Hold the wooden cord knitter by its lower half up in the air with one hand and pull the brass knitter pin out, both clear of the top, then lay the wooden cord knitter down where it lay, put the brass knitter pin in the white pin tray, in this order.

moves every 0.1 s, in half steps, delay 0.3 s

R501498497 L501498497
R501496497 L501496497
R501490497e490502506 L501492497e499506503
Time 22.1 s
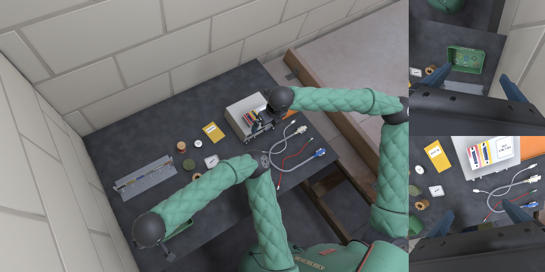C565 R572744374500600500589500545110e697708373 L467740264500600500411500455110e558740328

R501482497e490494506 L501484497e499498503
R501476497e489488504 L500478496e499490503
R501472497e489482504 L500472496e501486502
R499466498e489476504 L499466498e502478503
R499460498e490470506 L499460498e502474503
R501454497e490466506 L501454497e499470503
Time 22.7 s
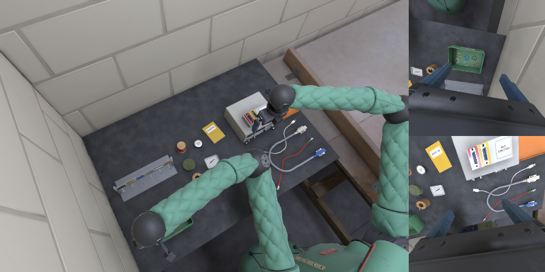C565 R572740374500600500589500545110e697704372 L467737264500600500411500455110e557736328

R501448497e489464504 L501450497e499466503
R500446496e489464504 L501448497e501464502
R500450496e489464504 L501450497e499466503
R501452497e489464504 L500454496e499468503
R501452497e489464504 L500452496e499466503
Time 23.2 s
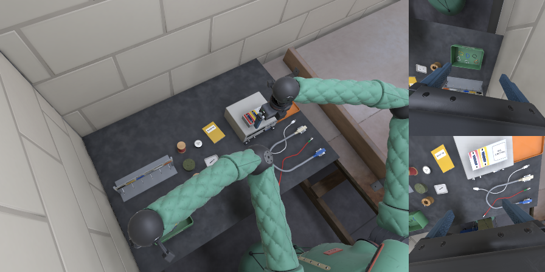C565 R572729374500600500589500545110e696692372 L467725264500600500411500455110e557724328

R501452497e489466504 L501454497e501468502
R501458497e490470506 L501460497e502474503
R501458497e490468506 L501458497e500472504
R501454497e490464506 L501454497e499468503
R500452496e489464504 L501452497e499466503
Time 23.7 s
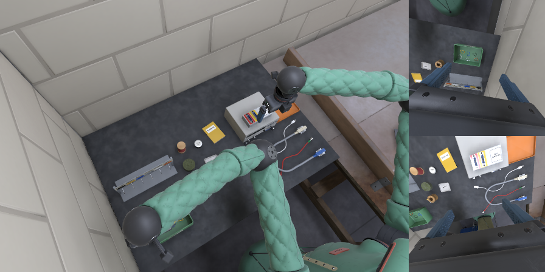C565 R572716374500600500589500545110e696681372 L467713264500600500411500455110e557712328

R500456496e489468504 L500456496e500470504
R501456497e489468504 L500456496e499470503
R501456497e489468504 L501456497e500472504
R501458497e490470506 L501458497e502472503
R501458497e488468507 L501458497e502472503
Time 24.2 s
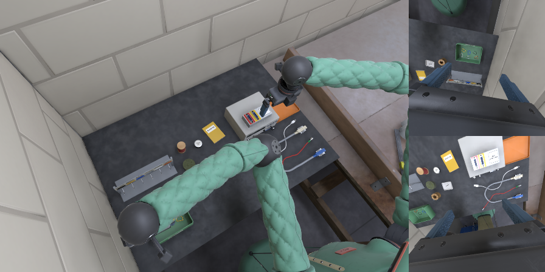C565 R572705374500600500589500545110e696669372 L467701264500600500411500455110e557700328

R501454497e489466504 L501456497e500470504
R501454497e489466504 L501456497e499470503
R500456496e487468505 L500456496e499470503
R500458496e488470507 L500458496e500472504
R501454497e487466505 L501456497e500470504
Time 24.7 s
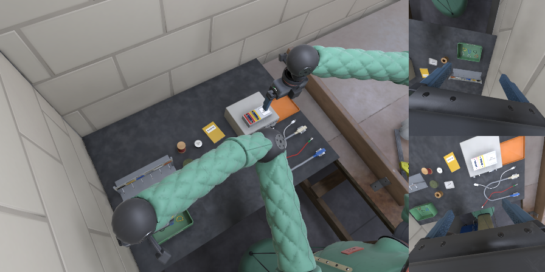C565 R572693374500600500589500545110e697658372 L467690264500600500411500455110e557689328

R501456497e489466504 L501458497e500472504
R501452497e487466505 L501454497e499468503
R501456497e487468505 L500456496e499470503
R501460497e487470505 L500460496e500474504
R500458496e487470505 L500458496e500472504
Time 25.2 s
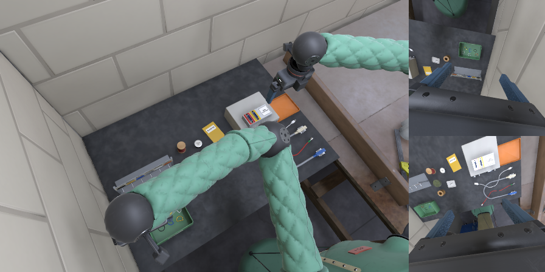C565 R572682374500600500589500545110e697646372 L467679264500600500411500455110e557678328

R500454496e487468505 L501454497e500470504
R501454497e487466505 L501454497e500470504
R501454497e487466505 L501456497e500470504
R501454497e487466505 L500456496e500470504
R500454496e487466505 L500454496e499470503
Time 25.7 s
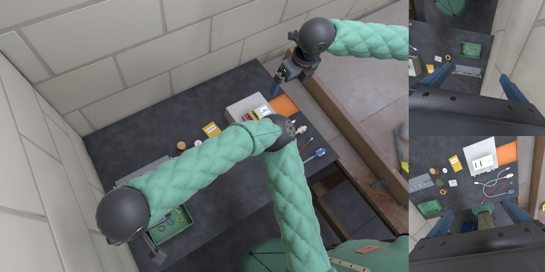C565 R572671374500600500589500545110e697635372 L467667264500600500411500455110e557666328

R500456496e487468505 L500456496e500472504
R501456497e487468505 L501458497e502472503
R501456497e487468505 L501458497e502472503
R501456497e487468505 L501456497e500472504
R500456496e487468505 L500454496e499470503
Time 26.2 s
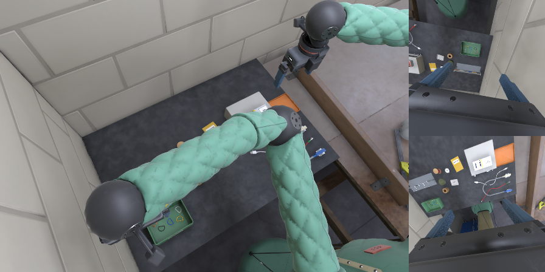C565 R572659374500600500589500545110e697623372 L467656264500600500411500455110e557655328

R500458496e487470505 L501460495e500474504
R500462496e488472507 L500464496e500476504
R501468497e489472509 L501468497e501480506
R501476497e488482507 L501476497e501488506
R501482497e487492505 L501482497e502496503
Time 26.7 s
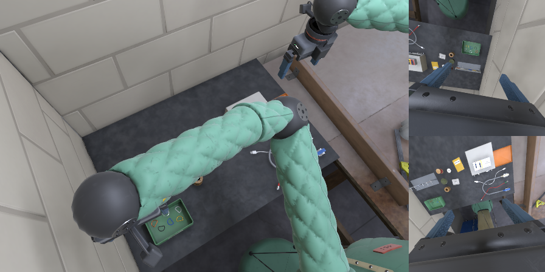C565 R572648374500600500589500545110e697612372 L467645264500600500411500455110e557644328

R501490497 L500490496
hold
hold
hold
R501492495e487504505 L500492496e500508504
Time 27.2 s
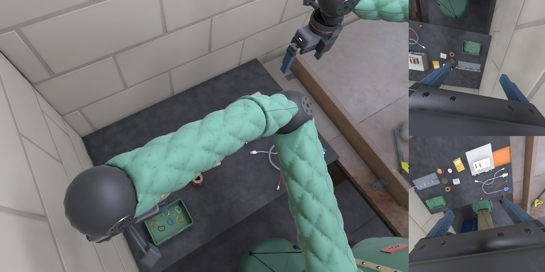C565 R572644374500600500589500545110e697608372 L467641264500600500411500455110e557640328

R501478495e487492505 L501480495e500496504
R500462496e485478506 L502466496e500482504
R500454496e485470506 L502456496e500472504
R500458496e485468506 L500456496e500472504
R501468497e487478505 L500468496e500482504
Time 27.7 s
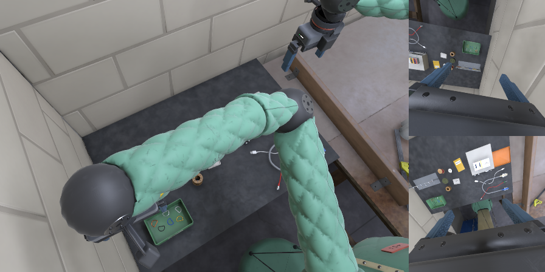C565 R572640374500600500589500545110e697605372 L467637264500600500411500455110e557636328

R501484497
L499496498
hold
hold
hold
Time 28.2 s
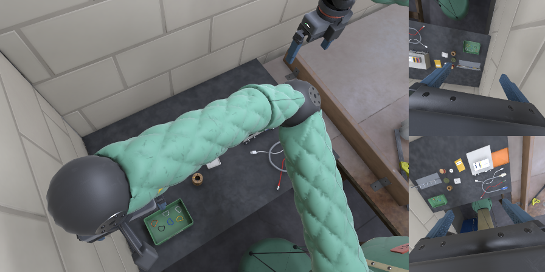C565 R572634374500600500589500545110e697598372 L467631264500600500411500455110e558630328

R501496495500500500460 L494494501499500503472e510508506
R501496495500500500460 L483492514495500507500e522502506
R501496495500500500460 L466490533490500515500e530506508
R501496497500500500460 L452488549487500521500e520530511
R500498500500500500460 L440488565483500526500e511552515
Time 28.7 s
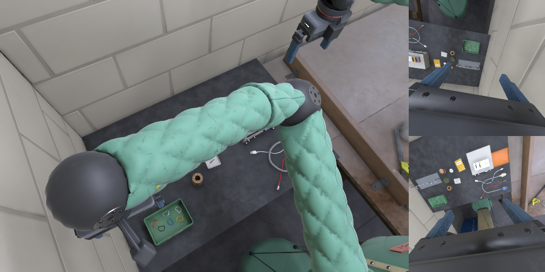C565 R572634374500600500589500545100e697598372 L465630266498600498411497455089e560629328

R500498500500500500460 L429490573479498528500e491584517
R499498498500500500477 L425490578478498529500e481596516
L424496576478500529500e484588512
L427498573479500531500e491574508
L428504574477500532500
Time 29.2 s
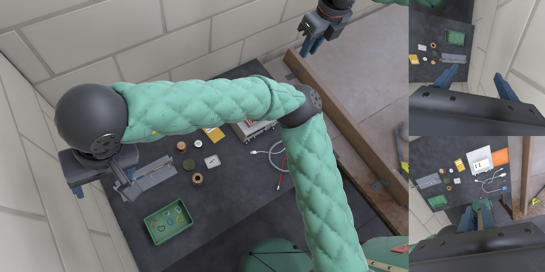C565 R572634374500600499589500545016e697598373 L448628285475595481415469457082e560642331

R499498491 L432508574477500532500e468600500
R493504492 L432514574480502533500e444624491
R486516492497500499500 L431526572480504533500e433640481
R478524490495502496500 L429538573479506531500e439630475
R471534487494502497500 L430546571479506531500e457614474
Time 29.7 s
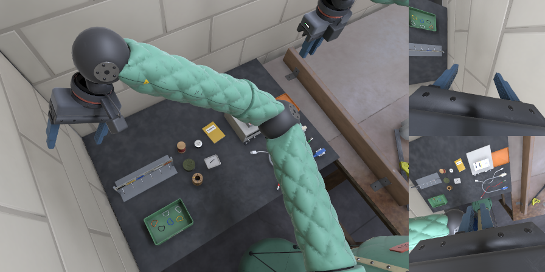C565 R572635374500600500589500545016e696598373 L430629307450578463429438467082e554665332

R470542485494502497500 L435548563480508530500e473592477
R469546483493502495500 L442556559480510530500e481590476
R467548482491502496500 L449560552481512532500
R466552481491502496500 L455568547481514532500
R465552483491502496500 L457576541480516530500
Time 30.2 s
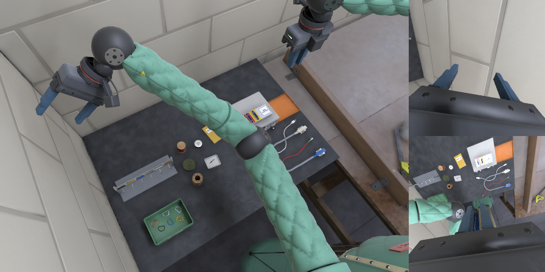C565 R564646372504600494590500544016e689602375 L412643327428552454448416485082e545694326

R462554483490502494500e438540513 L462586534479518528500
R460552484490504494500e443538510 L467590526481518527500
R462554483491502496500e441542509 L473592518480520525500
R463554484491502496500e442548511 L482594508479522524500
R465552483491502496500e441548509 L492596502479522524500
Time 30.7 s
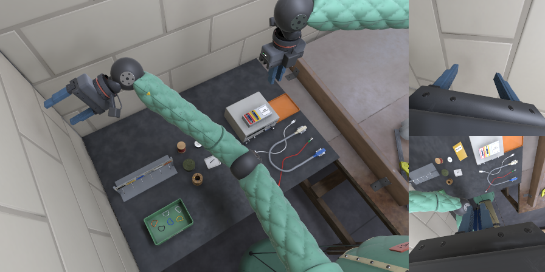C565 R554661368508598484591499541016e676610378 L401665338412523459472404507082e544723316

R465552483489502497500e441548506 L501596497478524522500
R465554483489502497500 L509598492479524519500
R465554483491504496500 L517596486478524518500
R464554486491504496500 L528592481477526516500
R464552486491502496500 L535588477478526513500e533586409
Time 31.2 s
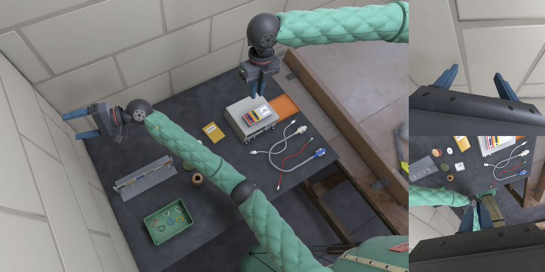C565 R543676364511596474592500540016e664619379 L399692339403497477496404529082e549753296

R466552485491502496500 L544584477477526511500e537578409
R466554485491502496500 L555582475475526512500e541576402
R466554485489502497500 L564576475474526511500e544570400
R464550486490504499500 L568570474473526506500e540562398
R464554486492504498500 L577568474472526504500e533560386
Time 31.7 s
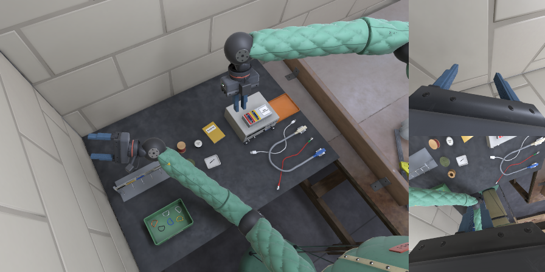C565 R532691360515593465593499538016e651630379 L409717333402482503517414548082e561778270

R466552485491502496500 L579560477472524504500e520554375
R466552485489502497500 L585558479470522504500
R464552486489502497500 L588556481469522502500
R465554488491502496500e440556480 L595554484468522500500
R464554486491502496500e442552476 L598552489468520500500
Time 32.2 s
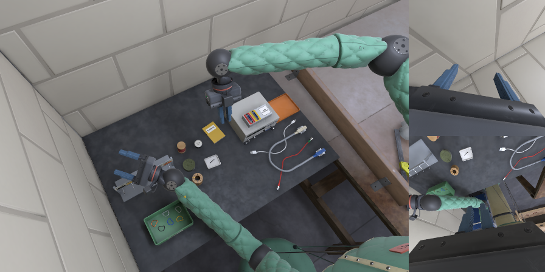C565 R522706357517588456594500535016e639643378 L429736327406482530533430563082e570795235

R464552486492504498500e442554476 L600552493468518500500
R466554485490504499500e439564475 L602550496467518498500
R467552487489502497500e441562470 L601550499466516497500
R464554486491502496500 L599554500464514498500
R463552484491502496500 L599556503464514498500
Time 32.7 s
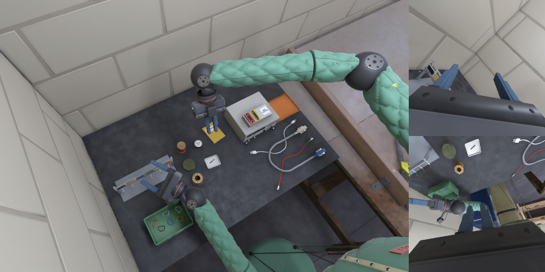C565 R511721353518583447594500533016e627655373 L455751324414495550546450573082e569799198

R463554484489502497500 L597560504464514498500
R464552486490504499500 L595558505464512498500e487496461
R467550487492504498500 L592560507464510498500e493498476
R471548487492502498500 L592564507463512496500e493498483
R472542488492502498500 L592564507465512495500
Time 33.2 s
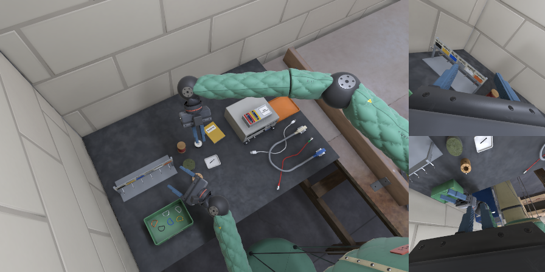C565 R500736350520577439595500531016e614670365 L481767324421515559555475580082e567797179

R478536490495502499500 L582560506468510493500
R483526491496502500500 L568550505474508494500
R491516492497500499500 L549536504481506495500
R497508495 L532522503488504495500
R500504496500500500500 L516508500
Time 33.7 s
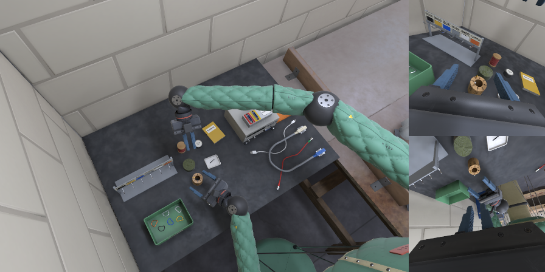C565 R492748348520571433596500529016e603681356 L504785325428537558562498578082e569797174

hold
hold
L503496501
hold
hold
L503494498
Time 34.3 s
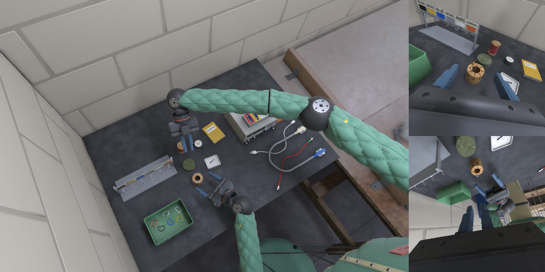C565 R491750347521571433596500529016e601683354 L507788326429541558563500578082e569797174

L506494499
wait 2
L502496499
hold
L498504501
L492516507
L485534513e492502518
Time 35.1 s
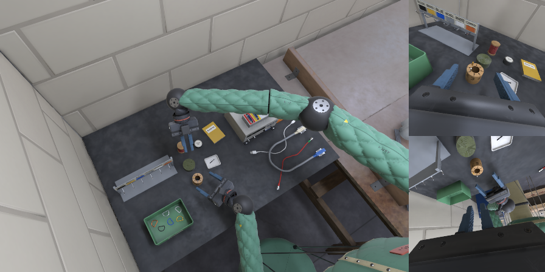C565 R491750347521571433596500529016e601683354 L507787326429541558563500578082e569797174

L475554521e491504524
L473558521e487504526
L478548518e486502524
L485528511e488500519
L494512506
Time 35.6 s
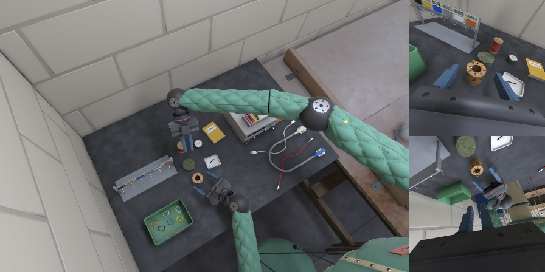C565 R491750347521571433596500529016e601683354 L503797330429541558563500578082e568797176

L501504502
hold
hold
L502496499
hold
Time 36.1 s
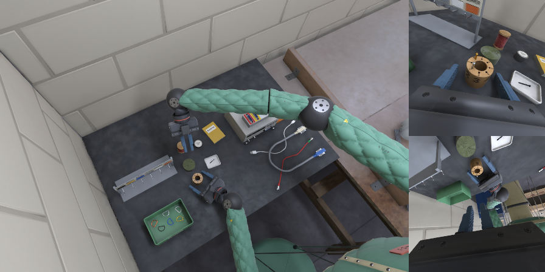C565 R491750347521571433596500529016e601683354 L500803332429541558563500578082e567797178

hold
L503496498500500500460
L503496498500500500460
L503496501500500500460
L503498501500500500460
L502498499501500502490
L503496498501500502490
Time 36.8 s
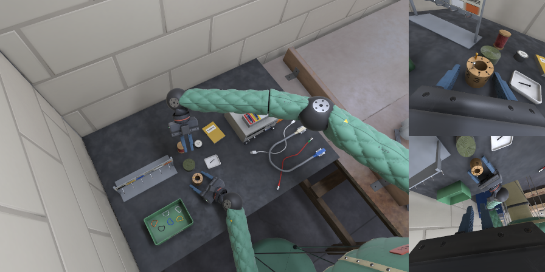C565 R491750347521571433596500529016e601683354 L499803332429541558563500578053e567797178

L503496498500500500490
R507500492 L502484499
R509504483e488506486 L502468499
R514510473 L504442500
R518512464 L504418500498500501500e476500526
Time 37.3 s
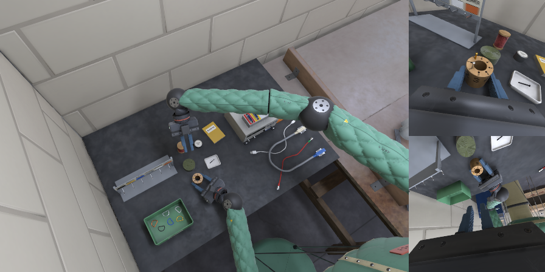C565 R491750347521571433596500529016e601683354 L500803332429541558563500578049e567797178

R520516458 L503400501e472500532
R516516460 L502398499e470500536
R512512470498500501500 L502422499e474500531
R511506480 L502450499
R508502491 L503472501
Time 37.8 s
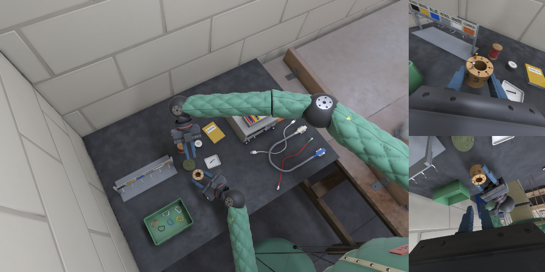C565 R494754339521571433596500529016e606684358 L500783332429541558563500577049e562797182

R504498495
hold
hold
R504496500
hold
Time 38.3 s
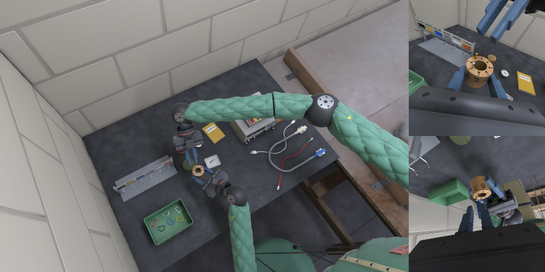C565 R495756335520571432596500529016e607685359 L500774332429541558563500578049e560797184

R506496499
R508494498
hold
R504494500
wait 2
R503504494
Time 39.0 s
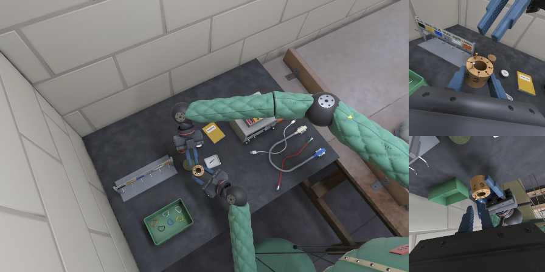C565 R496755335520571432596500529016e608684359 L500774332429541558563500578049e560797184

R506512490
R509520483
R511526480
R511526480
R507520484499502498500e486516483
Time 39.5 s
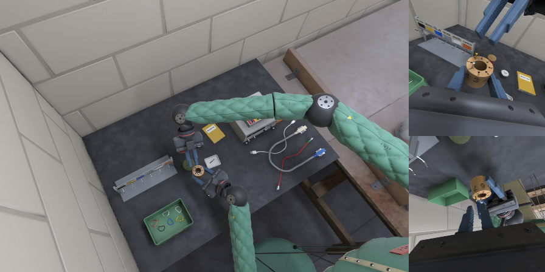C565 R496758333520571432596500529016e608686359 L500774332429541558563500578049e560797184

R506510490e484510484
R503502494
hold
R503498498
hold
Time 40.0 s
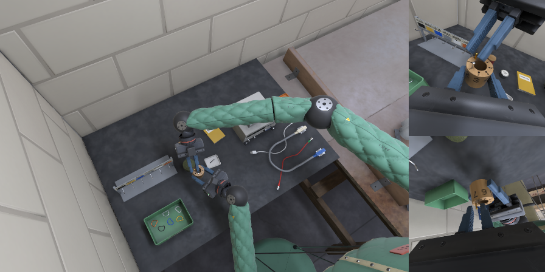C565 R497764330521570432596500528016e608688359 L500774332429541558563500578049e560797184

hold
R504496500501500502484
hold
hold
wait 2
R503492498
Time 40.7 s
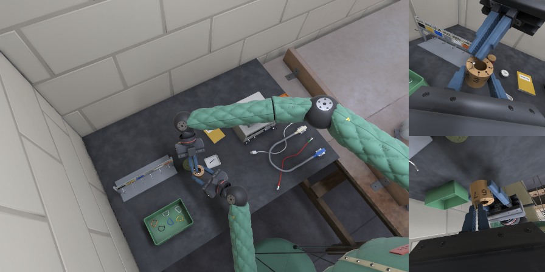C565 R497764330520571432596500528004e608688359 L500774332429541558563500578049e560797184

R503488498
R503482498
R503476498
R503470498
R503468498
R504474500
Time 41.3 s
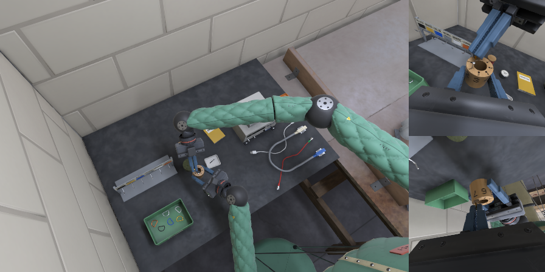C565 R497762330520571432596500528004e609687360 L500774332429540558563500578049e560797184

R504478500
hold
hold
hold
R502496508504502500500 L503510498
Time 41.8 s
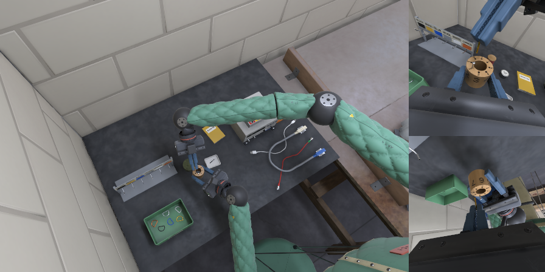C565 R497755330520571432596500528004e610684361 L500774332429541558563500578049e560797184

R501494518508506502500 L503530498
R502496527514510504500e499484503 L502556499
R505502532519516505500 L502578499
R508510530522520506500 L502588496e522502490
R510514522525520507500 L502582496
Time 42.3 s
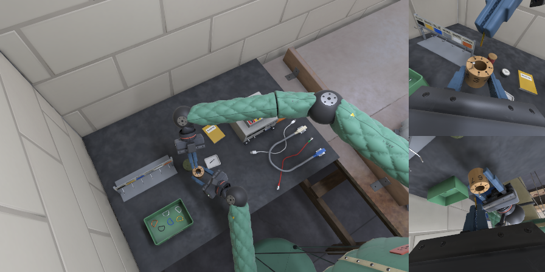C565 R497755333517575435597499525004e611682362 L500781332429541557563500578049e561797182

R513516518525518504500 L503564498
R511512515523516503500 L503542498
R509510508515514503500 L502522499
R507506505510510501500 L502510499
hold
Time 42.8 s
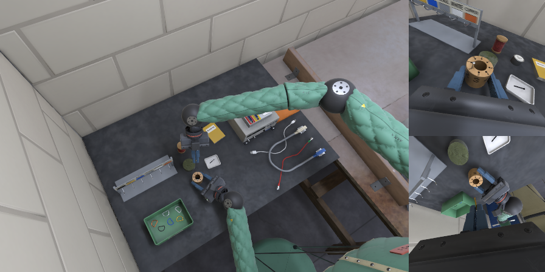C565 R499759339505586450600500509004e618674368 L500800332429541558563500578049e566797178

hold
hold
L502496499500500500533
hold
hold
hold
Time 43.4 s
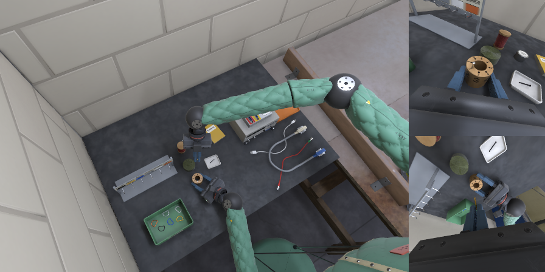C565 R500761341502589455600500503004e620672369 L499803332429541558563500578049e566797178

hold
hold
R504500500503502501500 L507492496
R508504502505504501500 L512482493
R515510505510508501500e497490499 L521464485
R519520510516512500500e500484500 L531444477e508500498
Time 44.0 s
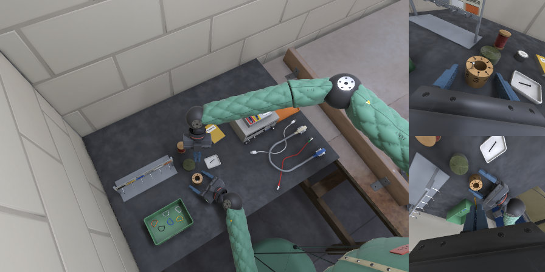C565 R500761341501590455600500503004e620672369 L499803332429541558563500578082e566797177

R524528514522516499500 L540428470498500497500e508502498
R531534514527520498500 L546424464494500494500e506504499
R532534516529522497500 L548422463493500492500
R533538518530524496500 L550420462491500489500
R533540518529524495500 L548426463491500489500
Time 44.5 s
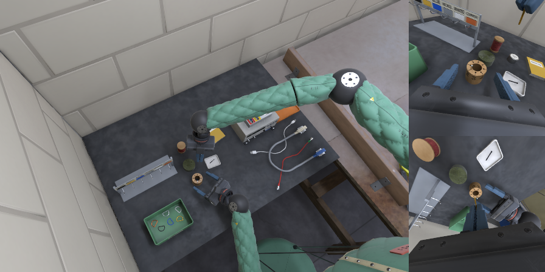C565 R504767343498595469600500492004e622664371 L507790326430543557563500577082e569797174

R536538518529524495500 L547428466491500489500e511506526
R537536520528522493500 L540442472492498491500e513506530
R539536519527522491500e474500483 L528458481494498494500e506504527
R537534516526522489500e486528492 L516476488e500504521
R533530513523520491500e493544500 Le497504515
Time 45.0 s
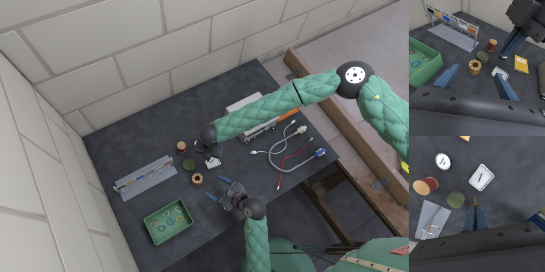C565 R513778348498600496595500470004e618654368 L519771316435553554563500577082e572797175

R525520511518514492500e494534497
R518514508512510493500e489522493 L503496501
R511506503e490518494
R506498499503502501500
R503496498
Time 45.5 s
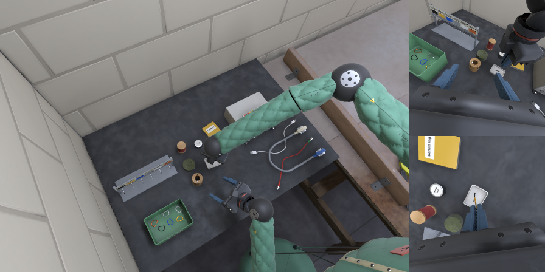C565 R521787352508599515589500454004e616659367 L521767314435556552563500578082e573798177

R503498498500500500500
hold
R502502499
R502514499
R502530496e498548501
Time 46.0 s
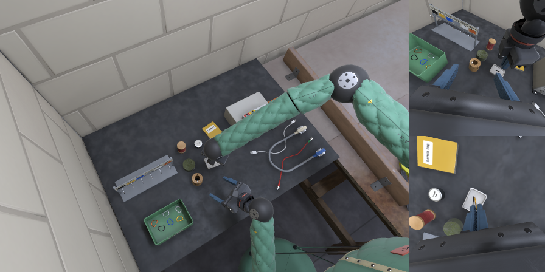C565 R521788353509598517588500452004e616659367 L521767314435556552563500578082e573797176

R504546495e507578505
R505550497
R504540500500500500500
R502526499
R502512496
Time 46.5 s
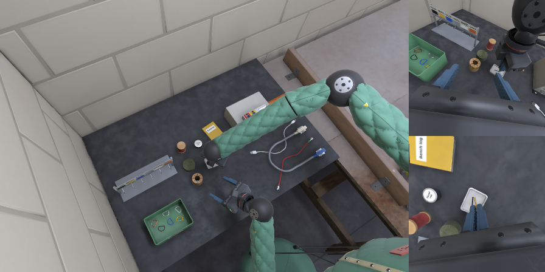C565 R521796352509598517588500452004e617670367 L521766314435556552563500578082e573798177

hold
R503498498
R503498501
hold
hold
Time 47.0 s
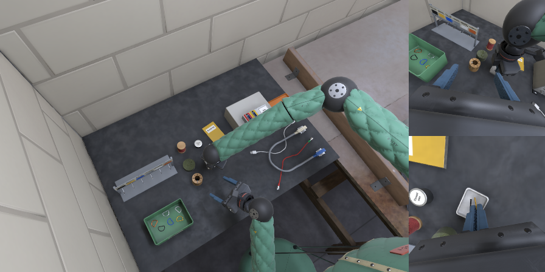C565 R521801352509598517588500452004e616673367 L521767314435556552563500578082e573798177

hold
hold
R502496496
hold
R502496499
hold
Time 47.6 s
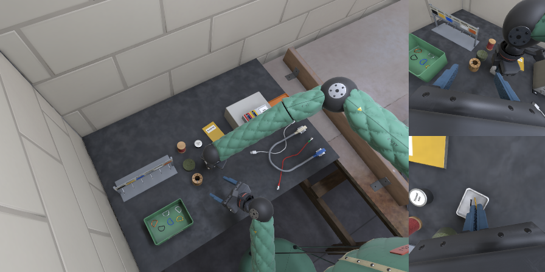C565 R521802352509598517588500452004e616673367 L521767314435556552563500578082e573798177

hold
R503498498500500500510
hold
hold
hold
R502494499
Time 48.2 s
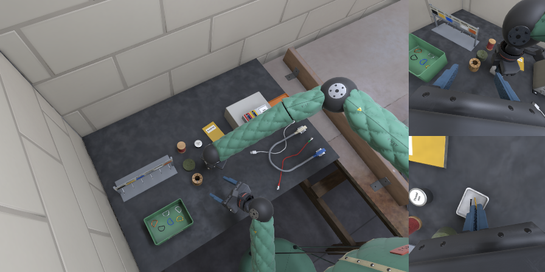C565 R521802352510598517588499452011e616674367 L521767314435556552563500578082e573798177

R502484499
R503470501
R503448501e505472504
R502426499e508456507
R502410499e511452507 Le496498509
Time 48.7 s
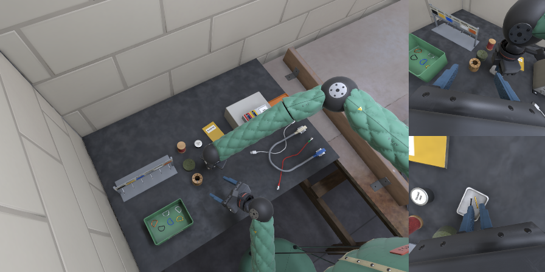C565 R521799352510598517588499452014e617672367 L521767314435556552563500578082e573798177

R503406498e514452508
R503406501e513452506
R502420496e508458502
R502440499e505476501
R502462499e503492501
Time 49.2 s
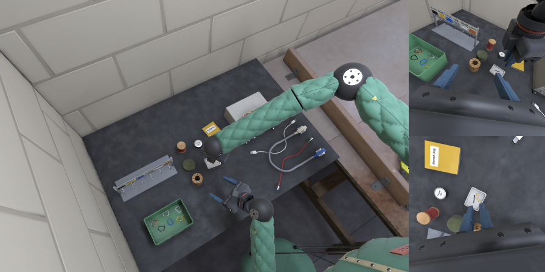C565 R521777352509598517588500452014e621656370 L521767314435556552563500578082e573798177

R504482500e500502500
hold
hold
hold
hold
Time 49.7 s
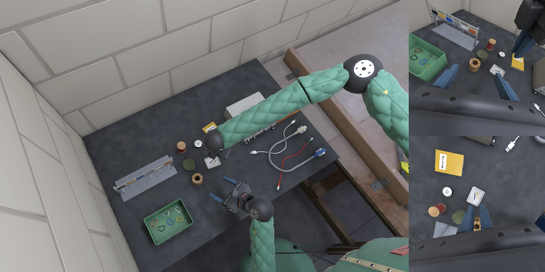C565 R521768352510598517588500452014e622650370 L521767314435556552563500578082e573798177

hold
hold
hold
hold
hold
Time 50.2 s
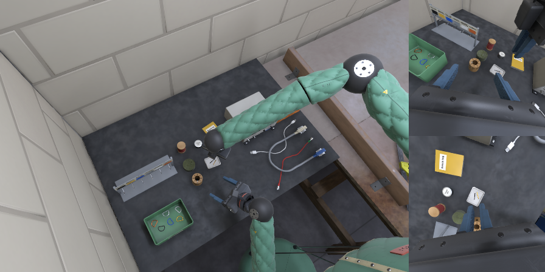C565 R521768352510598517588499452014e622650370 L521767314435556552563500578082e573798177

hold
hold
hold
hold
hold
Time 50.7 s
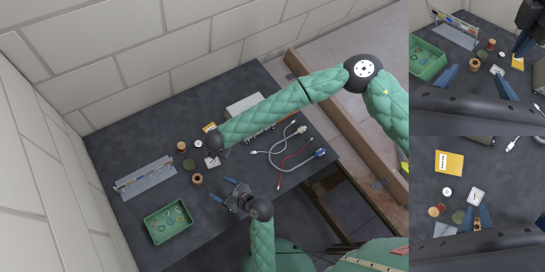C565 R521768352510598517588499452014e622650370 L521767314435556552563500578082e573798177

done
